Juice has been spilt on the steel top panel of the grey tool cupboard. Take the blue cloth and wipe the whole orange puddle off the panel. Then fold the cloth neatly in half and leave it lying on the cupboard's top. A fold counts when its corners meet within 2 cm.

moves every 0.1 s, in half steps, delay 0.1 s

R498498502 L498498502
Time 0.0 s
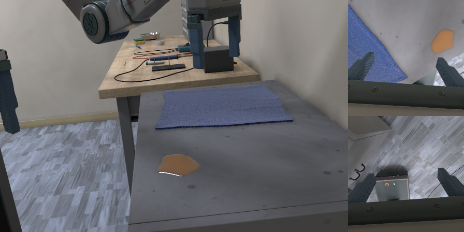C520 R439537338500600500434500425110e376517393 L519538427500600500434500425110e456517483

L495506511495494495500
L493520525488484489500
R498496502 L489532540484474484500
L489538550483468482460
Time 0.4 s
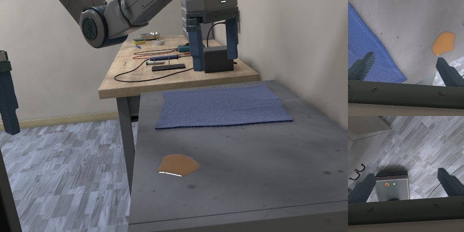C520 R439538337500600500434500425110e376517394 L518540429504600496438499422110e454519485

L487544556486466488460
L486550560494462497460
L486554560497460504470
L486556560501458508500
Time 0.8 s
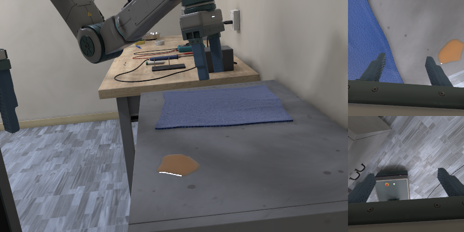C520 R439537338500600500434500425110e376516393 L517547438511599491453497412070e448531497

L486558562501458508500
L484556563501458508500
L484554563503460510500
L485548556508464513500
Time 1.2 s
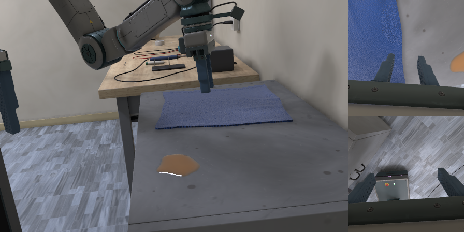C520 R439537338500600500434500425110e376516393 L514558449508599494480496402040e446536506

L490536542508474513500
L493520523505484509500
L497506508
hold
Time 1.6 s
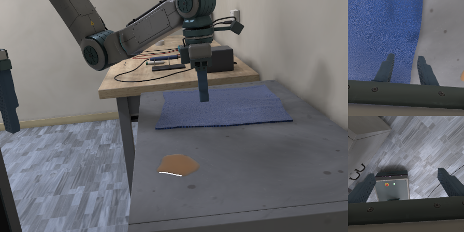C520 R439537338500600500434500425110e376516393 L513565456502600498495499400040e446538512

hold
hold
hold
hold
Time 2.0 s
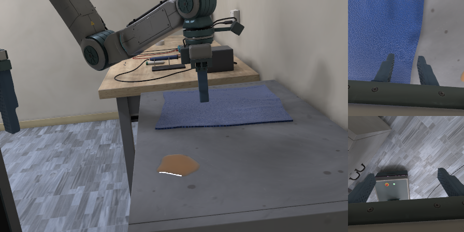C520 R439537338500600500434500425110e376516393 L513565456502600499495499400040e446538512

L498494500
hold
hold
hold
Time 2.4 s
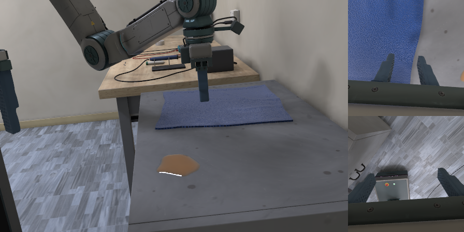C520 R439537338500600500434500425110e376516393 L513564456502600499495499400040e446538512

L496502503500500500490
L496522503
L497546504502502502500
L499564504
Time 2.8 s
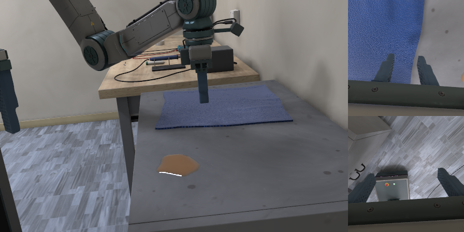C520 R439537338500600500434500425110e376516393 L512566456502600499495499400033e445538512

L498568502
L498562502500500502500
L498550502
L498530502
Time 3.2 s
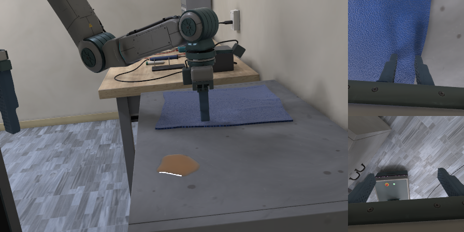C520 R439537338500600500434500425110e376516393 L513578457500600500494500400030e443540513

hold
hold
hold
hold
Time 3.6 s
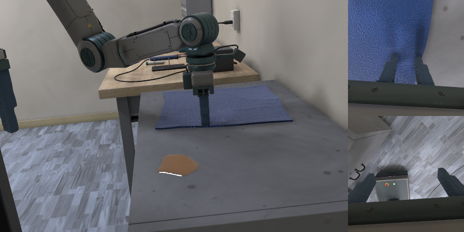C520 R439537338500600500434500425110e376516393 L513580457501600500494500400030e443540513

L498504500500500500490
L498500500500500500490
L498498500500500500490
hold
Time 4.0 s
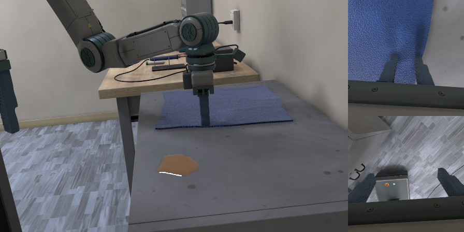C520 R439537338500600500434500425110e376516393 L513579457501600500494500400030e443540513

hold
L496500503500500500490
L496500503500500500490
L498500502500500500490
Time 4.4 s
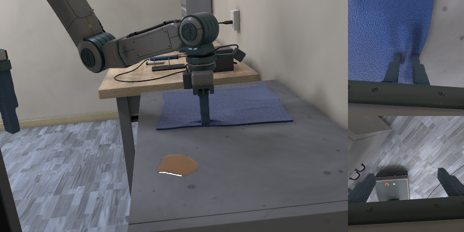C520 R439537338500600500434500425110e376516393 L513579457501600500494500400020e443540513

hold
L498500500500500500495
L498500500500500500495
hold
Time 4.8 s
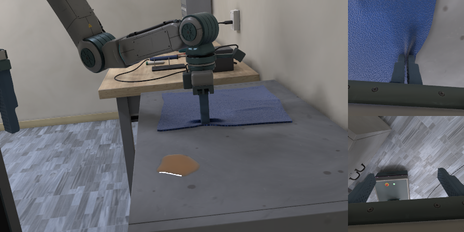C520 R439537338500600500434500425110e376516393 L513579457501600500495500400005e443540513

hold
hold
hold
hold
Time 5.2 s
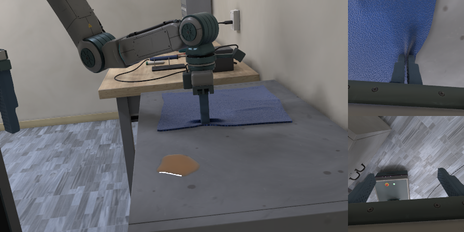C520 R439537338500600500434500425110e376516393 L513579457501600500495500400005e443540513

hold
hold
hold
hold
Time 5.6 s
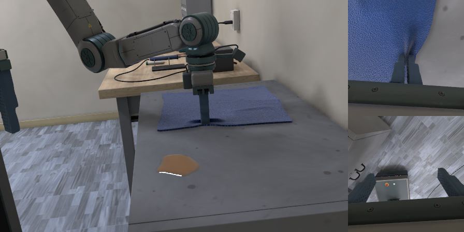C520 R439537338500600500434500425110e376516393 L513579457501600500495500400005e443540513

hold
hold
hold
hold
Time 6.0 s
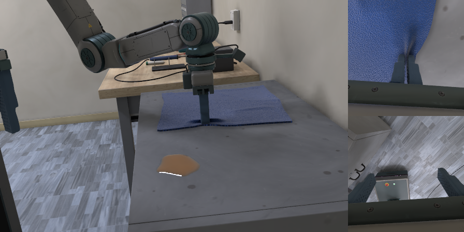C520 R439537338500600500434500425110e376516393 L513579457501600500495500400005e443540513

hold
hold
hold
hold
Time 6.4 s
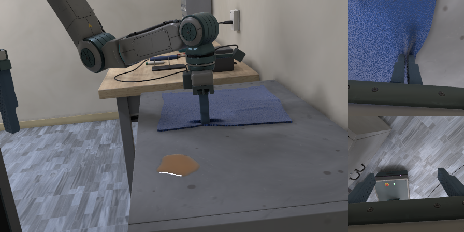C520 R439537338500600500434500425110e376516393 L513579457501600500495500400005e443540513

hold
hold
hold
hold
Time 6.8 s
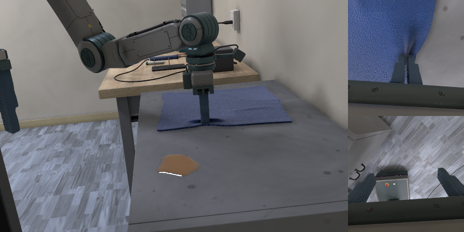C520 R439537338500600500434500425110e376516393 L513579457501600500495500400005e443540513

hold
hold
hold
hold
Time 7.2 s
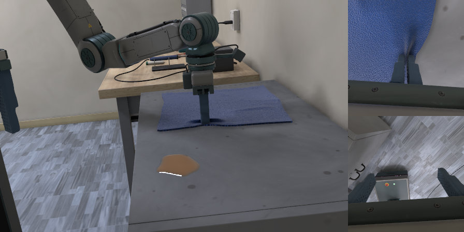C520 R439537338500600500434500425110e376516393 L513579457501600500495500400005e443540513

hold
hold
hold
hold
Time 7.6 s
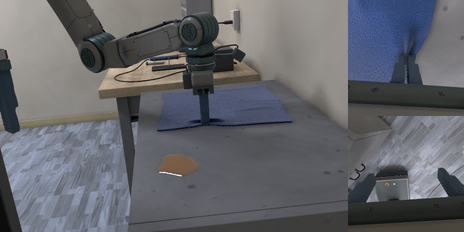C520 R439537338500600500434500425110e376516393 L513579457501600500495500400005e443540513

hold
hold
hold
hold
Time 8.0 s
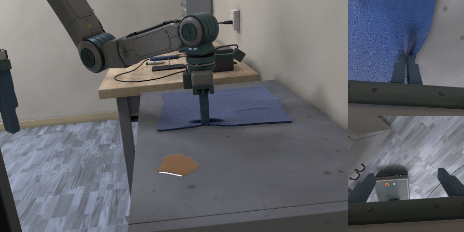C520 R439537338500600500434500425110e376516393 L513579457501600500495500400005e443540513

hold
hold
hold
hold
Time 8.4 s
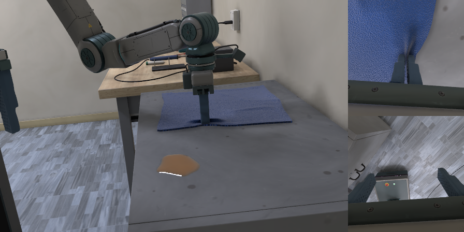C520 R439537338500600500434500425110e376516393 L513579457501600500495500400005e443540513

hold
hold
hold
L498498498
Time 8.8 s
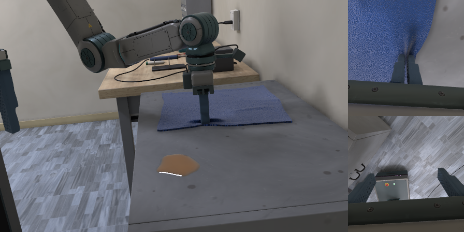C520 R439537338500600500434500425110e376516393 L513579457501600500495500400005e443540513

L494496485
L487494465500502500500
L480492444500504500500
L475494431500506500500
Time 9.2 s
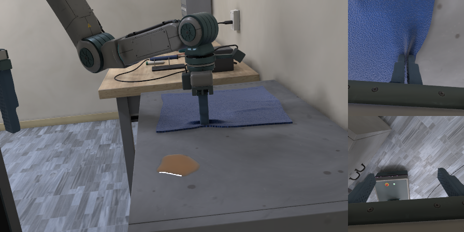C520 R439537338500600500434500425110e376516393 L512579453500600500494500400005e443540511

L474494425500506500500
L474494427
L481494448500504500500
hold
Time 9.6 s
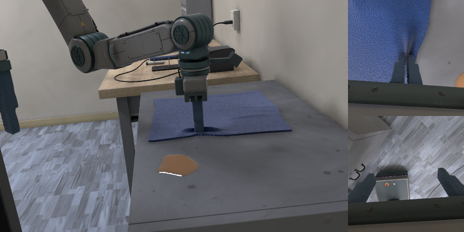C520 R439537337500600500434500425110e376516393 L507579441500600500491500400005e440538501

hold
hold
hold
hold
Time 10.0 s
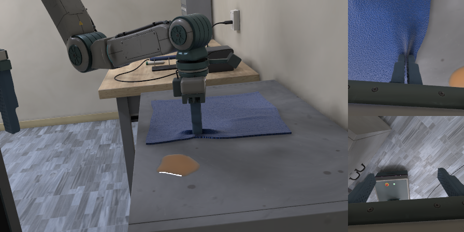C520 R439537338500600500434500425110e376516393 L507578439500600500490500401005e439537498

L491498477498500502500
L483498452495500505500
L478496428491500505500
L477494422491500505500
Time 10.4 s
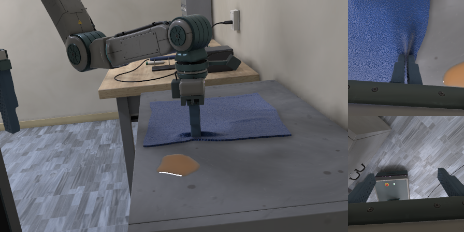C520 R439537338500600500434500425110e376516393 L505579434498600498490498401005e439536496

L480494424491500505500
L481494432491500505500
L486496441488500504500
L487496449488500504500
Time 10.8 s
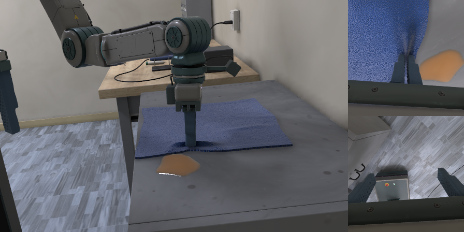C520 R439537337500600500434500425110e376516393 L502578421495600493490493401005e439532488

L490496455488500504500
L490494455488498504500
L492494455488498504500
L492496455488500504500
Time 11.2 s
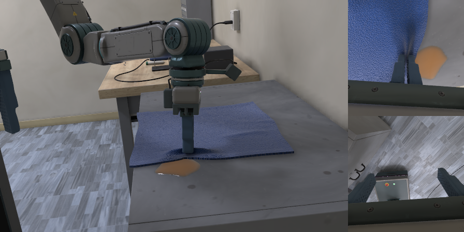C520 R439537338500600500434500425110e376516394 L500578413493599486491486401004e440529485

L494498456488500504500
L494496456489500506500
L494494454489498506500
L494496454488500504500
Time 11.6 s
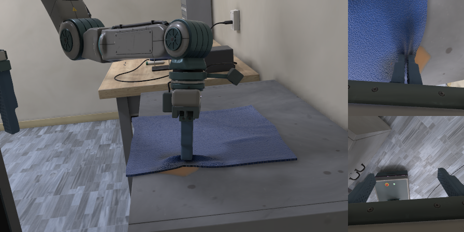C520 R439537337500600500434500425110e376516393 L499578405490598480492479402004e441526481

L494496454488500504500
L494496454488500504500
L492496455489498506500
L492496455491498505500
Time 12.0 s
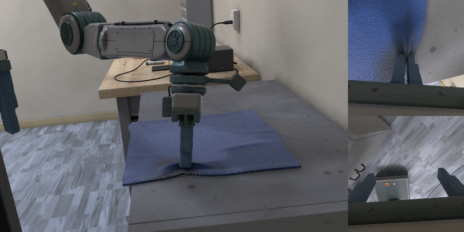C520 R439537338500600500434500425110e376516394 L499578396488596474493473404004e443522478

L494496456492498503500
L494494456492500503500
L494496456
L492496459
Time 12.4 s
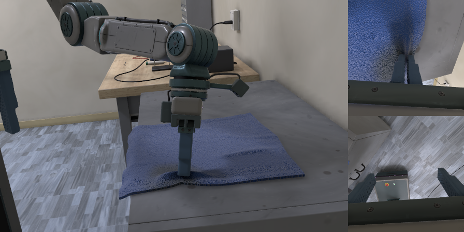C520 R439537338500600500434500425110e376517394 L498578389486594470494469405004e445516473

L494496471
L496496486498500500500
hold
hold
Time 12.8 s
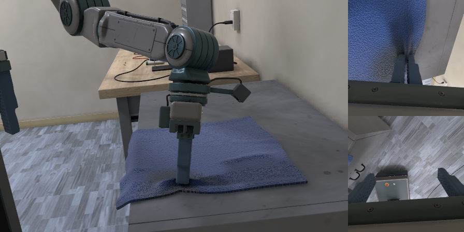C520 R439538337500600500434500425110e376517394 L497578383485594469494468406004e447510469

hold
hold
hold
L496496503500500500526
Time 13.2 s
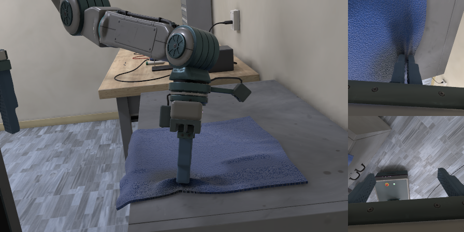C520 R439537338500600500434500425110e376517394 L497578383485594469494467406004e447510469

hold
L497496504
hold
hold
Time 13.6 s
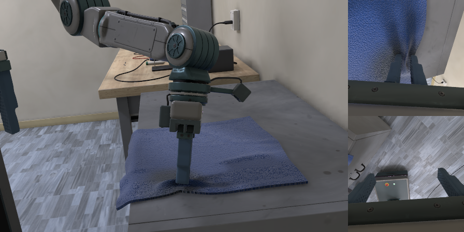C520 R439537337500600500434500425110e376517394 L497578383485594469494467406025e447510469

hold
L499488506
L500464512498504500500
L500448526498512498500
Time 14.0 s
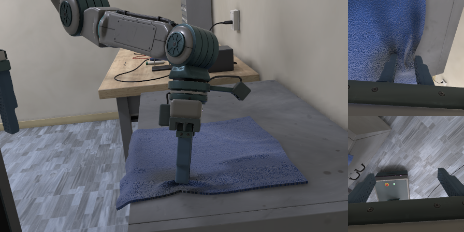C520 R439537337500600500434500425110e376516394 L497577383485594469494467406030e447510469

L500446544499526494500
L500462563503538492540
L504476572505544489540
L504488576507546489540
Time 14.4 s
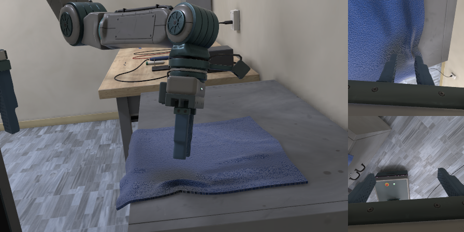C520 R439537338500600500434500425110e376517394 L498569391483594471478468408030e445516473

L504494576506546487540
L504494576506548487540
L504494576506548487540
L504494578506546487500
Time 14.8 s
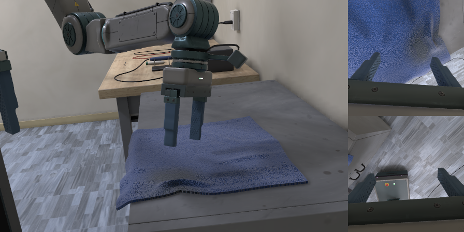C520 R439537337500600500434500425110e376516393 L499568403484596479451473417100e444522479

L503494578506546487500
L500496577506546487500
L500496577506546487500
L500498577506546487500
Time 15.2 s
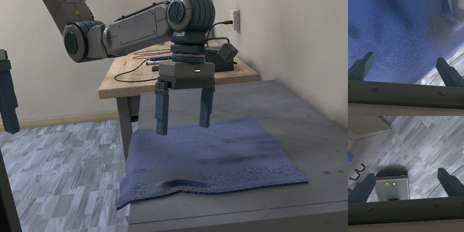C520 R439537338500600500434500425110e376516393 L499567415486598485431480431110e442528485

L496500577506546487500
L494500575504546487500
L494502575504544487500
L494502577506544487500
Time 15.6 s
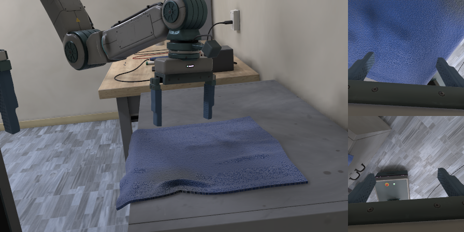C520 R439537338500600500434500425110e376516393 L499568428491599491413488452110e439534492

L494504577506546487500
L494502575506546487500
L494502575506546487500
L494500563507538489500
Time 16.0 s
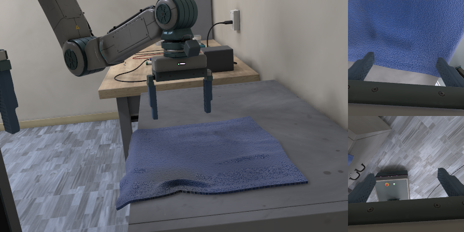C520 R439537338500600500434500425110e376516393 L499568443498600497402497481110e435540501

L495500539
hold
hold
L498498500500500500500
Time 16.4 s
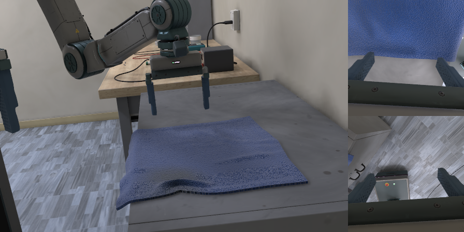C520 R439537338500600500434500425110e376516393 L498569449502600499400501494110e433543506

hold
hold
L482520488500496500500
L470544474502492502500
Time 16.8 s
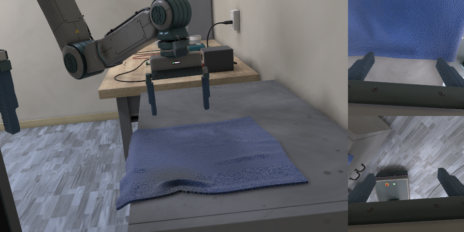C520 R439537338500600500434500425110e376516393 L498569449502600499400501494110e433543507

L468562470502490502500
L479558481502490502500
L497538508
L510516533
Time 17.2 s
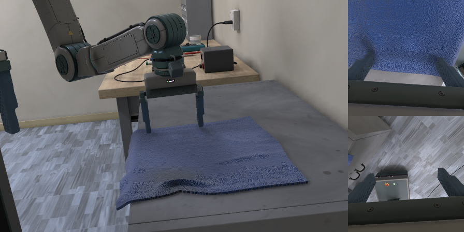C520 R439537338500600500434500425110e376516393 L494578445501600500401501489110e428544504

L523502551498502500500
L526502561
L529502563500504500500
L529502565
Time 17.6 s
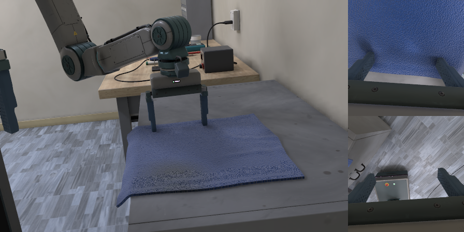C520 R439537338500600500434500425110e376516393 L497579451500600500401500489110e430545510

L529502563
L529502563500502500500
L529502565500504500500
L531502566
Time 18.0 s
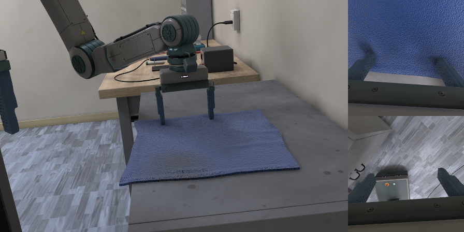C520 R439537337500600500434500425110e376516393 L502579462500600500400500490110e435545519

L531502568
L534502572502502500500
L533502582502504500500
L532502590
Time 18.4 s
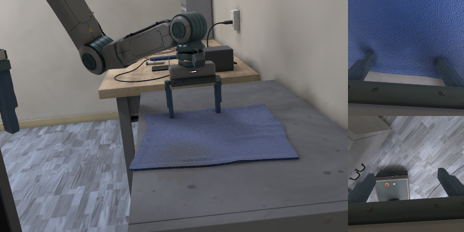C520 R439537338500600500434500425110e376516393 L508579473500600500400500492110e439544529

L527502597500504500500
L522502600
L514502603
L510502604
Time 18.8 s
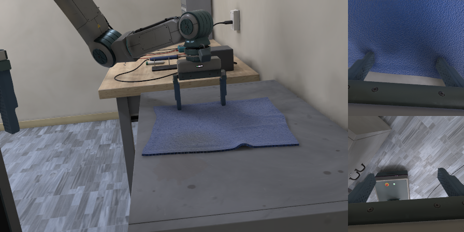C520 R439537338500600500434500425110e376516393 L513579489500600500400500494110e444542544

L506502604
L506502602
L502502593
L503502578
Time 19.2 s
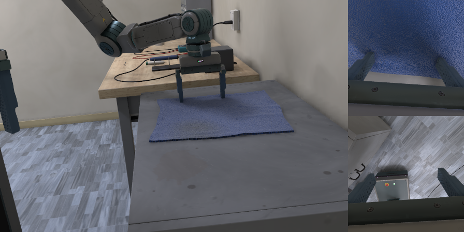C520 R439537338500600500434500425110e376516393 L514579506500600500400500494110e446537563

L501502552
hold
hold
hold
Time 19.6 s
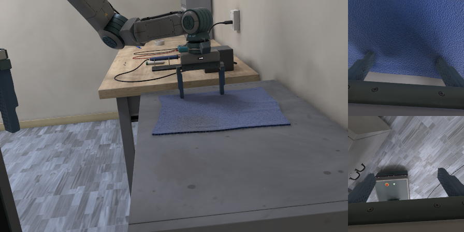C520 R439537338500600500434500425110e376516393 L515579514500600499400500494110e447532574

hold
L493482505500494500500
L489464506500484500500
L482456504500472500500
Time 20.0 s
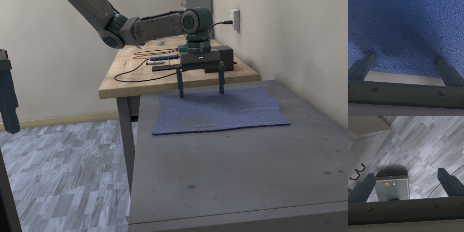C520 R439537338500600500434500425110e376516393 L515579514500600500400500493110e447532574

L476460503500462500500
L470470504500456500500
L468476504500452500460
L466480505500452500460
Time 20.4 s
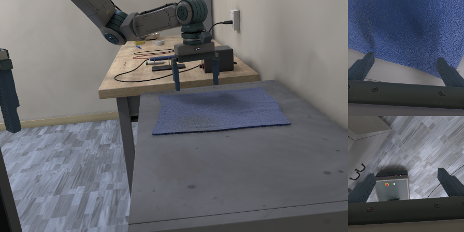C520 R439537338500600500434500425110e376516393 L511573515500600500405500470110e448529579

L466482505500452500460
L464486505500452500500
L464488505500452500500
L464488505500452500460
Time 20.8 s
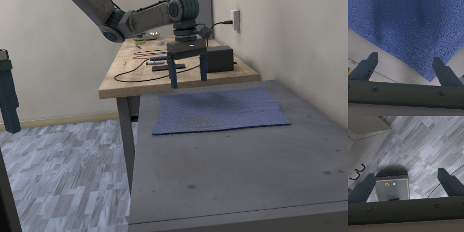C520 R439537338500600500434500425110e376516393 L505570516500600500417500444086e446528583

L464488505500452500461
L464488505500452500500
L464488505500452500500
L464488505500452502500
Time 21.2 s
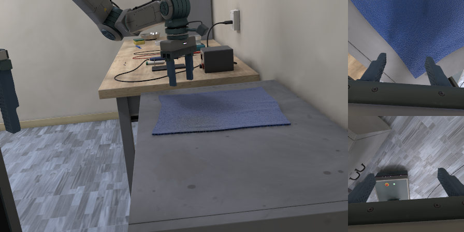C520 R439537338500600500434500425110e376516393 L500569517501600500437501422057e444527587

L464488505500452502500
L464488505498454500500
L464488505500454500500
L464488505500452500500
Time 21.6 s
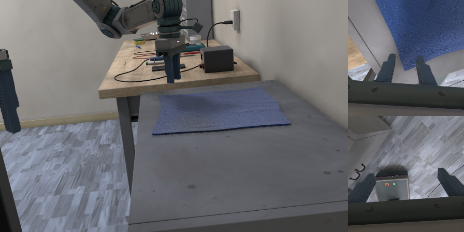C520 R440537338500600500434500425110e376516393 L495567517500600500458500409037e443525591

L464488505500452500500
L464488505500452500500
L466488505500456500500
L476490503500468500500
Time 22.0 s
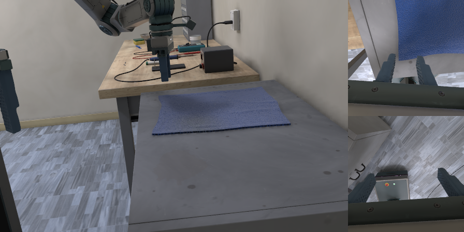C520 R439537338500600500434500425110e376516393 L488565518500600500489500401037e441523594

L486494502
hold
hold
hold
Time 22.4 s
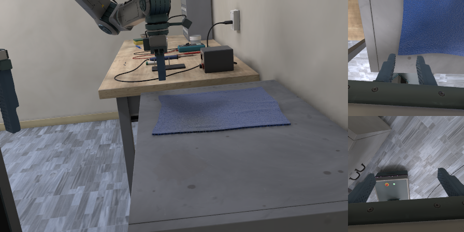C520 R439537338500600500434500425110e376516393 L486565519500600500500500400037e440522596

L493520505
L487544510
L485562512
L487562508
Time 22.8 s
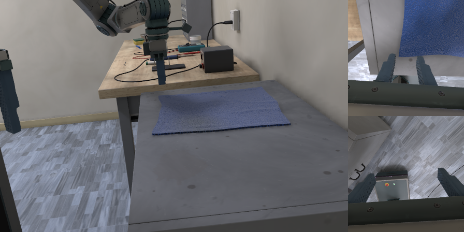C520 R440537338500600500434500425110e376516393 L485569520500600500500500400037e438523596

L493554505
L494542501
L496524501
hold
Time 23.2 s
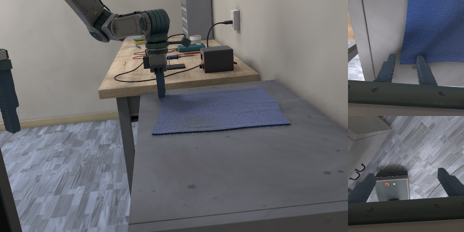C520 R439537338500600500434500425110e376516393 L484579520500600500500500400037e432528594

L498500500
L498500502500502500464
hold
hold
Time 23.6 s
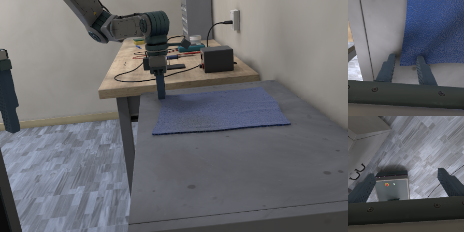C520 R439537338500600500434500425110e376516393 L484579520500600500499500400037e431529594

hold
hold
hold
L498494498500498498500
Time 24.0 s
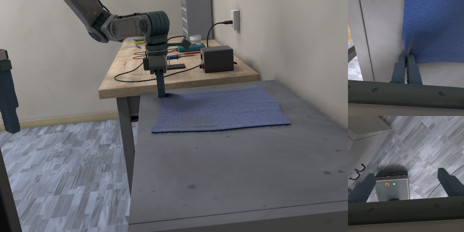C520 R439537338500600500434500425110e376516393 L484579520500600500499500400004e431528594

L496474484497492490500
L495448464495484480500
L492420443491476475500
L490404423489470475500
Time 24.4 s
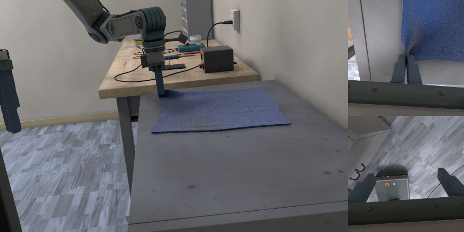C520 R440537338500600500434500425110e376516393 L484575517507600498504498400004e431529594

L485406407485468480500
L486418393482468484500
L486438381478468487500
L487454373477468491500
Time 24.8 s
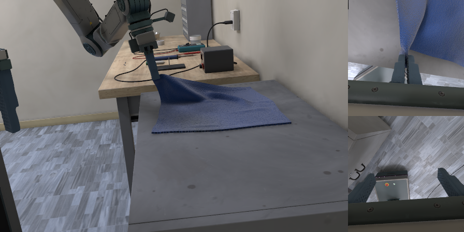C520 R439537338500600500434500425110e376516393 L482561503518598493520489403004e428538580

L484466369477468495500
L483472375480470501500
L486482411488478502500
hold
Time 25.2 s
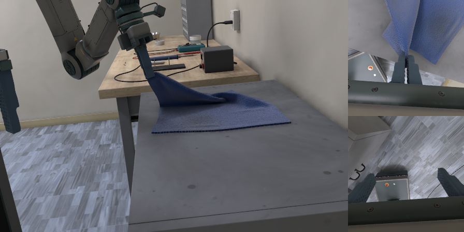C520 R440537338500600500434500425110e376516393 L480555481524596484537476410004e418551549

hold
L501498504498500500500
hold
hold
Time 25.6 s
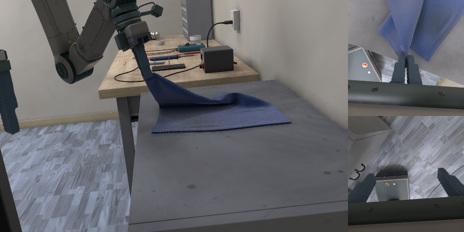C520 R439537338500600500434500425110e376516393 L480554476524596483541474413004e415552539

hold
hold
hold
L491518467501488506500
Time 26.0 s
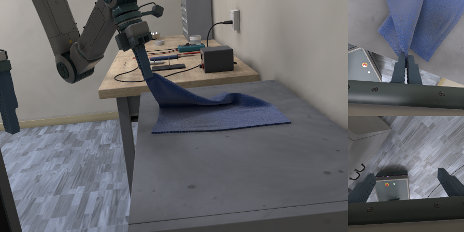C520 R439537337500600500434500425110e376516393 L480554475524596483541474413004e416552540

L487542435504478512500
L483562407507470519500
L485568403509470521500
L488570411511472523500
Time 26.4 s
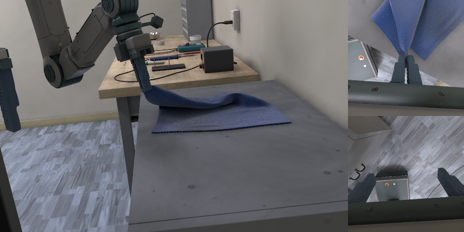C520 R439537338500600500434500425110e376516393 L478561465518598488553480418004e410553526

L494570422511474525500
L498562438511476525500
L500550452511480523536
L498530472508488515500
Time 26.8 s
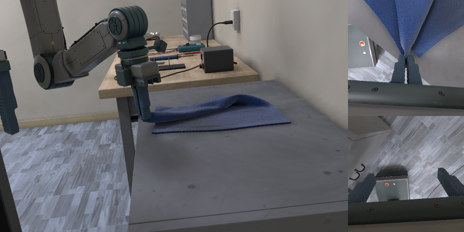C520 R439537337500600500434500425110e376516393 L477573451505600497567495426004e409550510

hold
hold
hold
hold
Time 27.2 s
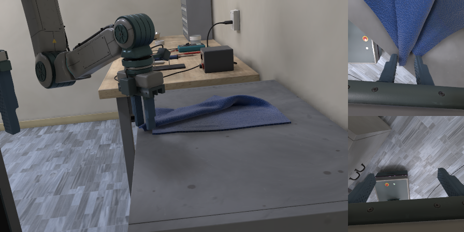C520 R439537337500600500434500425110e376516393 L477576449500600500570500429039e412548506

hold
hold
hold
hold
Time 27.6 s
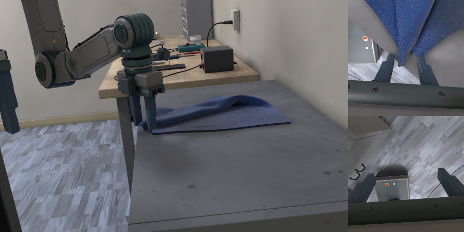C520 R439537338500600500434500425110e376516393 L477576449500600500570500429040e412548506

hold
L500498502
hold
hold
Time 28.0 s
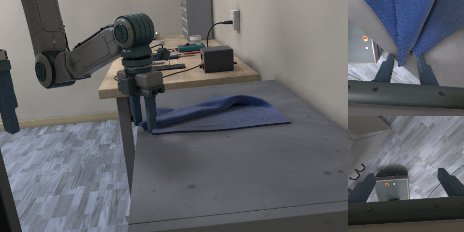C520 R439537338500600500434500425110e376516393 L477576449500600500570500429040e412548506

hold
L500470502491500491500
L503442506483500482500
L517418524479498477500
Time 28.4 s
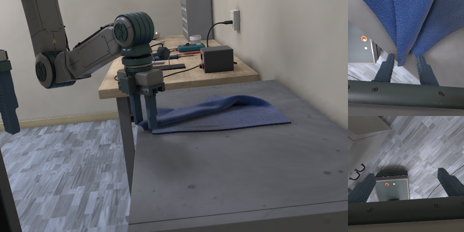C520 R439537337500600500434500425110e376516393 L477576449501600499570499429040e412549506

L534418546481498478500
L560436573488498484500
L579462592497498490500
L591480603501496496500
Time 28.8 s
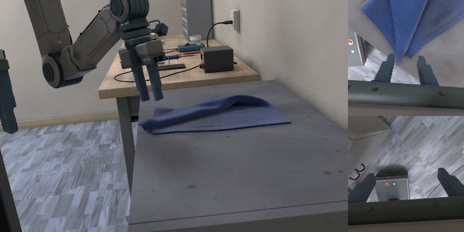C520 R439537337500600500434500425110e376516393 L484562457515598487569481431040e414550514

L593486606506496497496
L591488607506496499500
L587488605508498503500
L587494605509498505500
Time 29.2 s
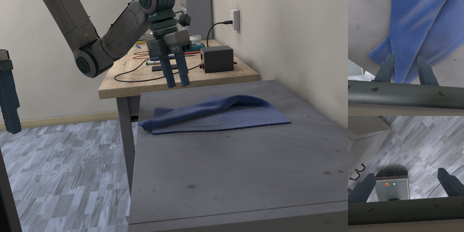C520 R440537338500600500434500425110e376516393 L500560475516598490571482431040e433547535

L589502605509498507500
L589512605507496509500
R498498500 L589518603508496513500
L586522599509498519500
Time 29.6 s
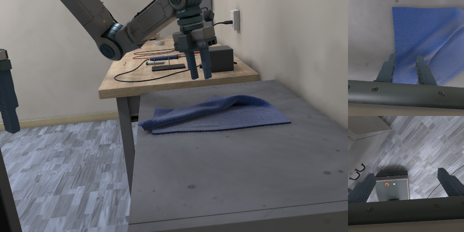C520 R439537338500600500434500425110e376516393 L516561493511599496572489432036e448538553

L579522592507498521500
L553514563504498516500
hold
hold
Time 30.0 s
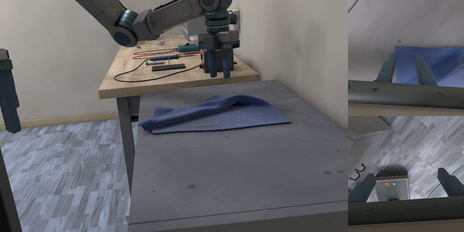C520 R440537338500600500434500425110e376516393 L529565507500600499574500433036e458529562

hold
hold
L496496501
L492510501
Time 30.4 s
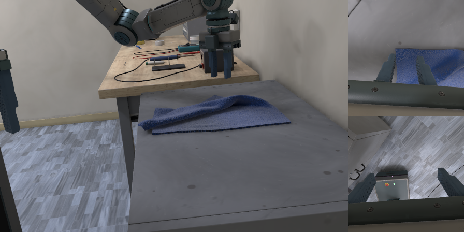C520 R439537338500600500434500425110e376516393 L529565507500600500574500433036e459529562

L482532502500498500500
L472552502500496500500
L470562502502494500500
L478558501502494500500
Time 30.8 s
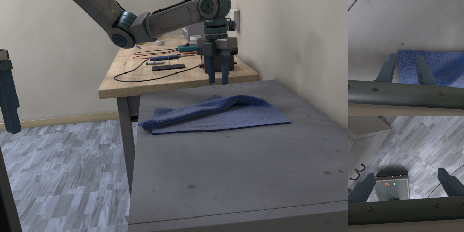C520 R440537338500600500434500425110e376516393 L526571507500600500575500434036e456530563

L486548500
L494534499500496500500
hold
hold
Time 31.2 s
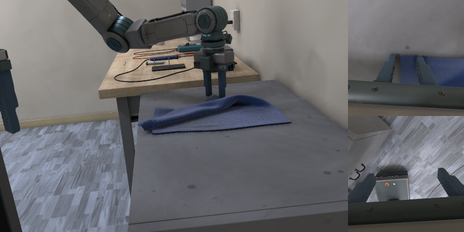C520 R439537338500600500434500425110e376516393 L524579507500600500577500436036e452534562

hold
hold
L498500500500500500464
hold
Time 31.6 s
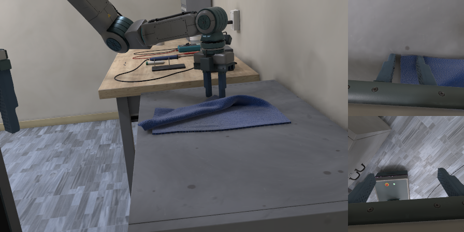C520 R439537338500600500434500425110e376516393 L524580507500600500577500436036e452534561

hold
hold
hold
L496500503
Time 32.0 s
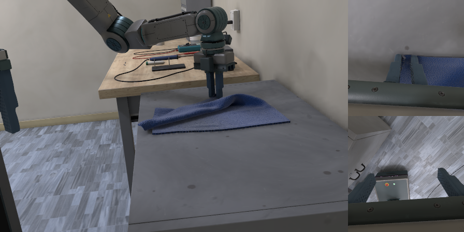C520 R439537338500600500434500425110e376516393 L524579507500600500577500436016e452534562

hold
hold
L501488494500504500500
L510466483502512498500
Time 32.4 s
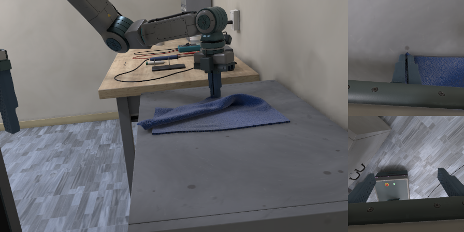C520 R439537338500600500434500425110e376516393 L524579507500600500577500436003e452534562

L521438465503522496500
L529414448505530493500
L537408432507534491500
L544412421507536491500
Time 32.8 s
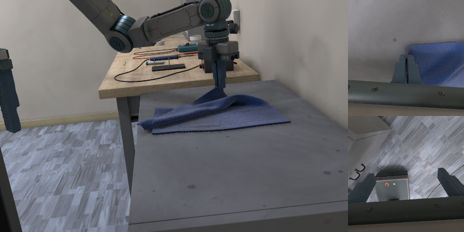C520 R440537338500600500434500425110e376516393 L528570501503600501568499427003e455533556

L552428410507536491500
L557444401507536491500
L563458397507538491500
L564466394505538491500
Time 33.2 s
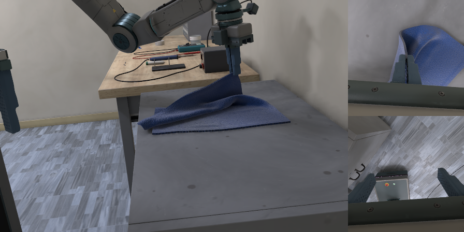C520 R439537338500600500434500425110e376516393 L538558486508600504551500414003e462530537

L553474412505532491500
L529484446
hold
hold
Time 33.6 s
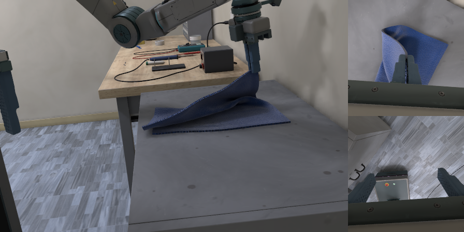C520 R440538337500600500434500425110e376516393 L546554472513599505536500407003e466524518

hold
hold
hold
hold
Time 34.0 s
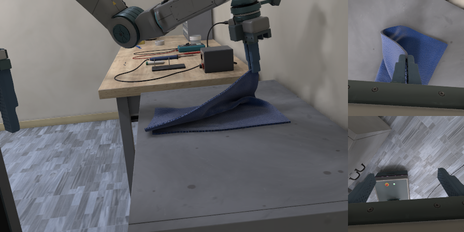C520 R439537338500600500434500425110e376517393 L546554472513599505536500407003e466524518

hold
hold
hold
L514518472499514496500
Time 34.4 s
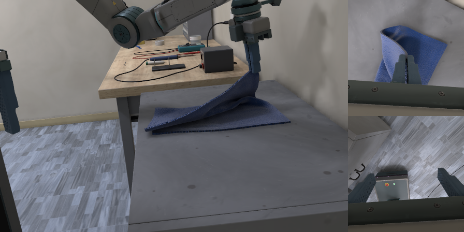C520 R439537337500600500434500425110e376516393 L546555472513599505536500407003e466524518

L534538441501526492500
L545558417503534490500
L547564413502536488500
L542568420502536488500
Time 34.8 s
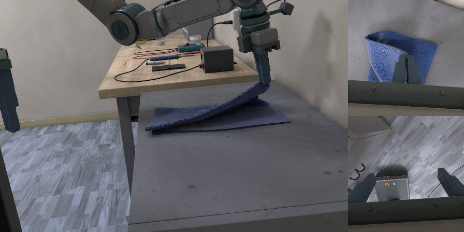C520 R439537338500600500434500425110e376516393 L552562462517598504523500403003e467522511

L537564430500534486500
L531556443500530488500
L524546456501524490540
L515528474501514494540
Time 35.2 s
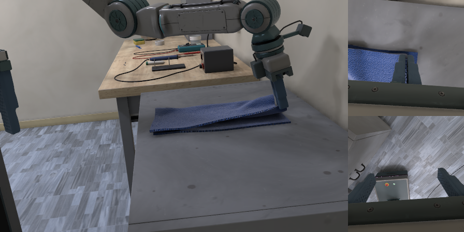C520 R439537338500600500434500425110e376517393 L559573451524597501504500400003e468515500

L506510487499508496540
L499500496500502498540
L496496501498500500529
L496496503500500500500
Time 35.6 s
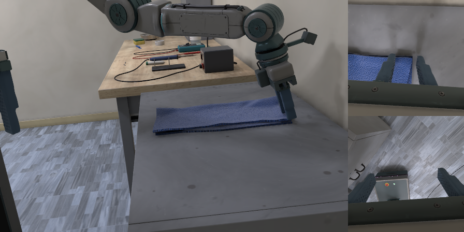C520 R439538338500600500434500425110e376517393 L560576448526597500499500400037e470512497

L496492503
L496474501
L496450501
L496422501
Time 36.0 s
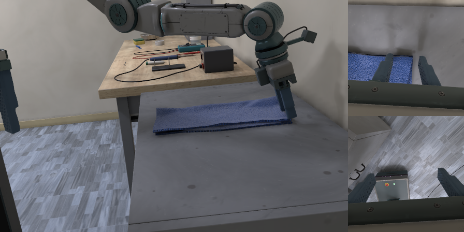C520 R439537338500600500434500425110e376517393 L560574448526597500499500400044e469512497

L496408503
L496428503
L496460503
hold
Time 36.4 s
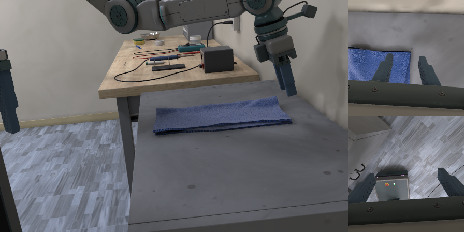C520 R439537338500600500434500425110e376516393 L560561448526597500499500400044e469513498

hold
hold
hold
hold
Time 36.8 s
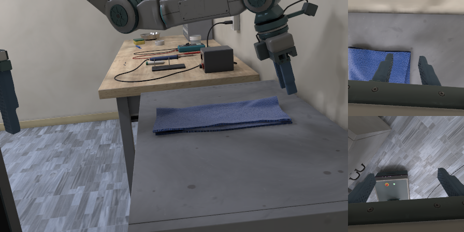C520 R439537338500600500434500425110e376516393 L560561448526597500499500400044e470512498

hold
L494494501
hold
hold
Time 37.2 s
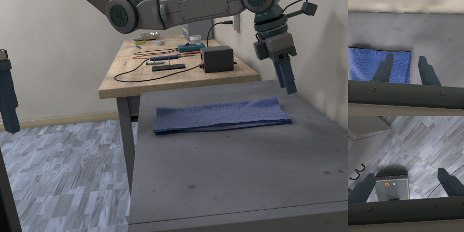C520 R439537338500600500434500425110e376517393 L560561448526597500499500400044e470513498

hold
L466490503500500500540
L434486503498500502540
L397480502498500502540
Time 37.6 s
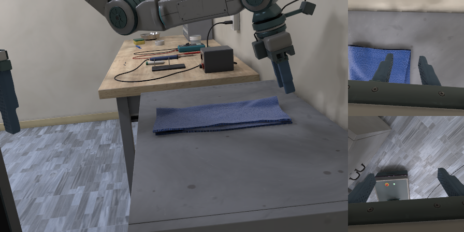C520 R440537338500600500434500425110e376517393 L558560448526597500499500400044e469514498

L379476502498500502540
L367474502500500502540
L365474502498500502540
L365478500496500503540
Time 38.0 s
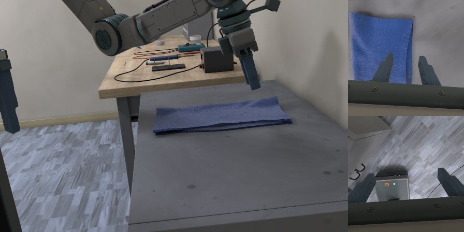C520 R439537338500600500434500425110e376517393 L540557448525597499499499400044e457527503

L365480502494500503540
L363486502492500503526
L361490503489498506500
L361496503487498506500
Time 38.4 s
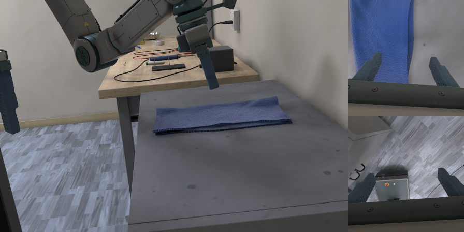C520 R439537338500600500434500425110e376516393 L515554448524597495499495400084e442538505

L363500502485500506500
L365502502485500506500
L369502502485500508500
L383502502489500508500
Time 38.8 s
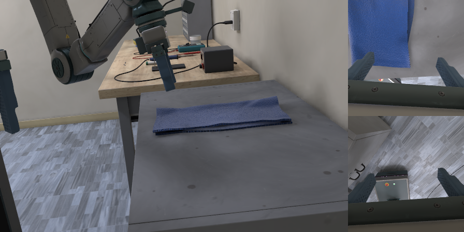C520 R439537338500600500434500425110e376516393 L494554449522597488499487401110e424546507

L404502503
L440500502499500504500
L470500502
hold
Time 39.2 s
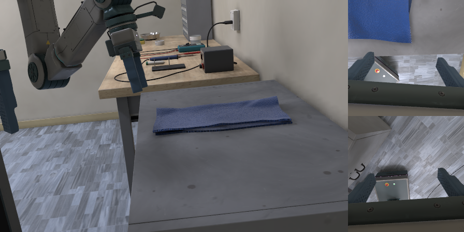C520 R439537337500600500434500425110e376516393 L476554449518597483500483402110e406549506

hold
L500498502
hold
hold
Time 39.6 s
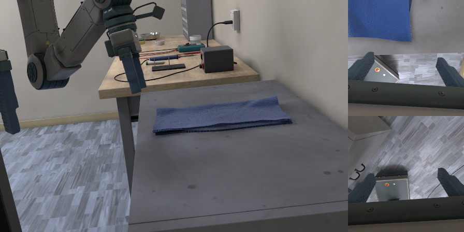C520 R439537337500600500434500425110e376516393 L476554449518597483500483401110e406549505

L497504510498510488500
L499510520497520478500
L498516529496530470500
L498516531496532468500
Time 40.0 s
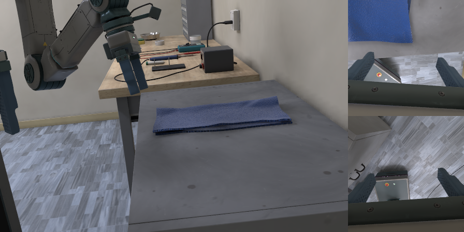C520 R439538337500600500434500425110e376516393 L476556451523595481492482402110e403550507

L496520529495532466500
L496522527495530466500
L493524523495530466500
L491524521495530466500
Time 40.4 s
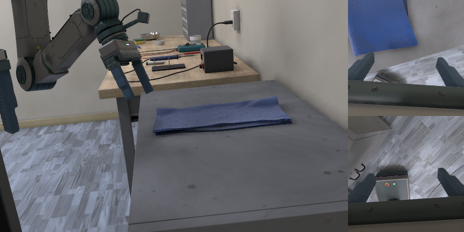C520 R439537338500600500434500425110e376516393 L476559455537589472470483406110e393552517

L489526520495530466500
L487526520495530466500
L486526518495532466500
L486526514497532466500
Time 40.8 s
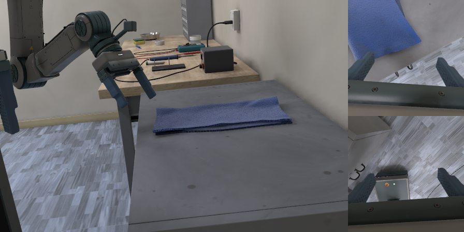C520 R439537337500600500434500425110e376516393 L474564458548579462450489414110e382553529

L485528512497532466500
L483528510496528470500
L487518510497520478500
L493508507
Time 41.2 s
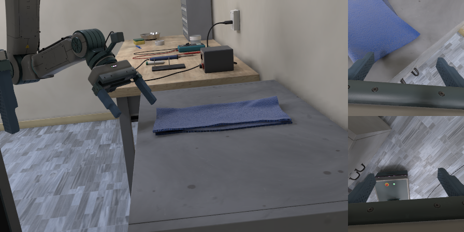C520 R439537338500600500434500425110e376516393 L472569460554570453436498424110e374551541

hold
hold
hold
hold
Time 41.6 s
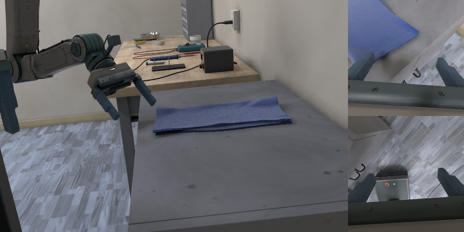C520 R439537338500600500434500425110e376516393 L471570461555567450432500426110e372551544

hold
hold
L500498502
hold
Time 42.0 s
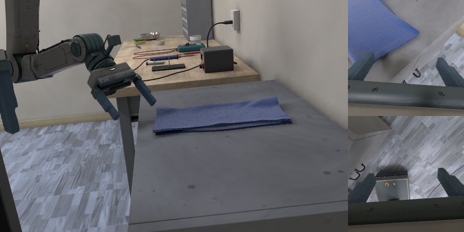C520 R439537338500600500434500425110e376516393 L471570461555567450432500426110e372551544

hold
hold
hold
L490472513505502505500
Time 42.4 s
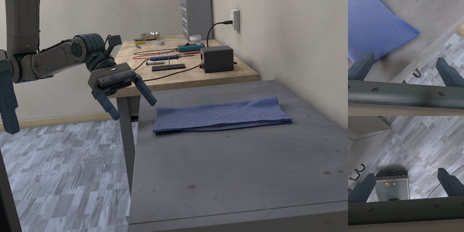C520 R439537337500600500434500425110e376516393 L472570461555567450432500426110e372551544

L479444525510502511500
L473416538514504516500
L469410542517504520500
L471412540517504518500
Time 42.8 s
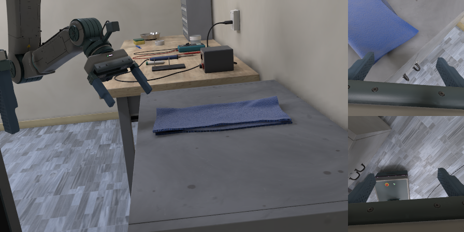C520 R439537338500600500434500425110e376516393 L468561465550573453431500427110e374551544

L475426536516504516500
L483452522
hold
L497492504
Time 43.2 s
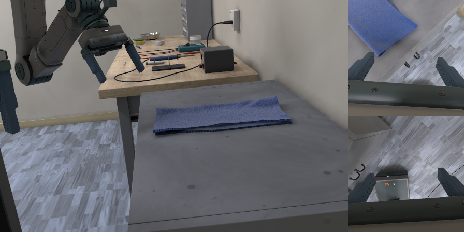C520 R439537338500600500434500425110e376516393 L465550470543580458430500429110e381553542

hold
hold
hold
hold
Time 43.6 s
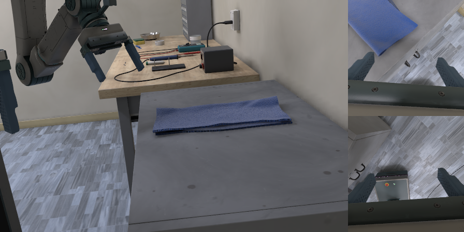C520 R439537338500600500434500425110e376516393 L465549471542581459430500429110e382553542

hold
hold
hold
hold
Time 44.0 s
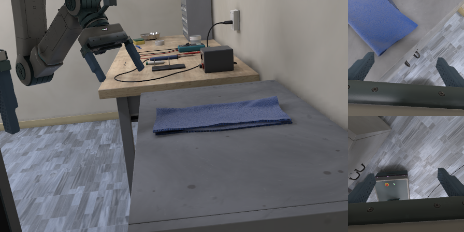C520 R439537338500600500434500425110e376516393 L465549470542581459430500429110e382553542

hold
hold
hold
hold
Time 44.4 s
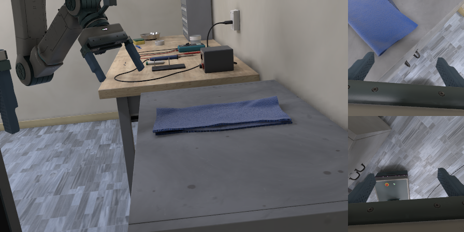C520 R439537338500600500434500425110e376516393 L465549470542581459430500429110e382553542

hold
hold
hold
hold
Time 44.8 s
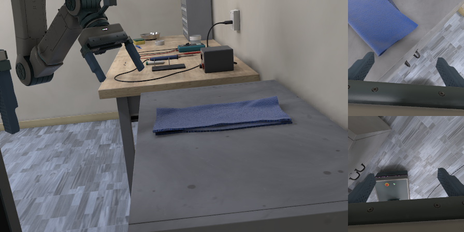C520 R439537338500600500434500425110e376516393 L465549470542581459430500429110e382553542

done
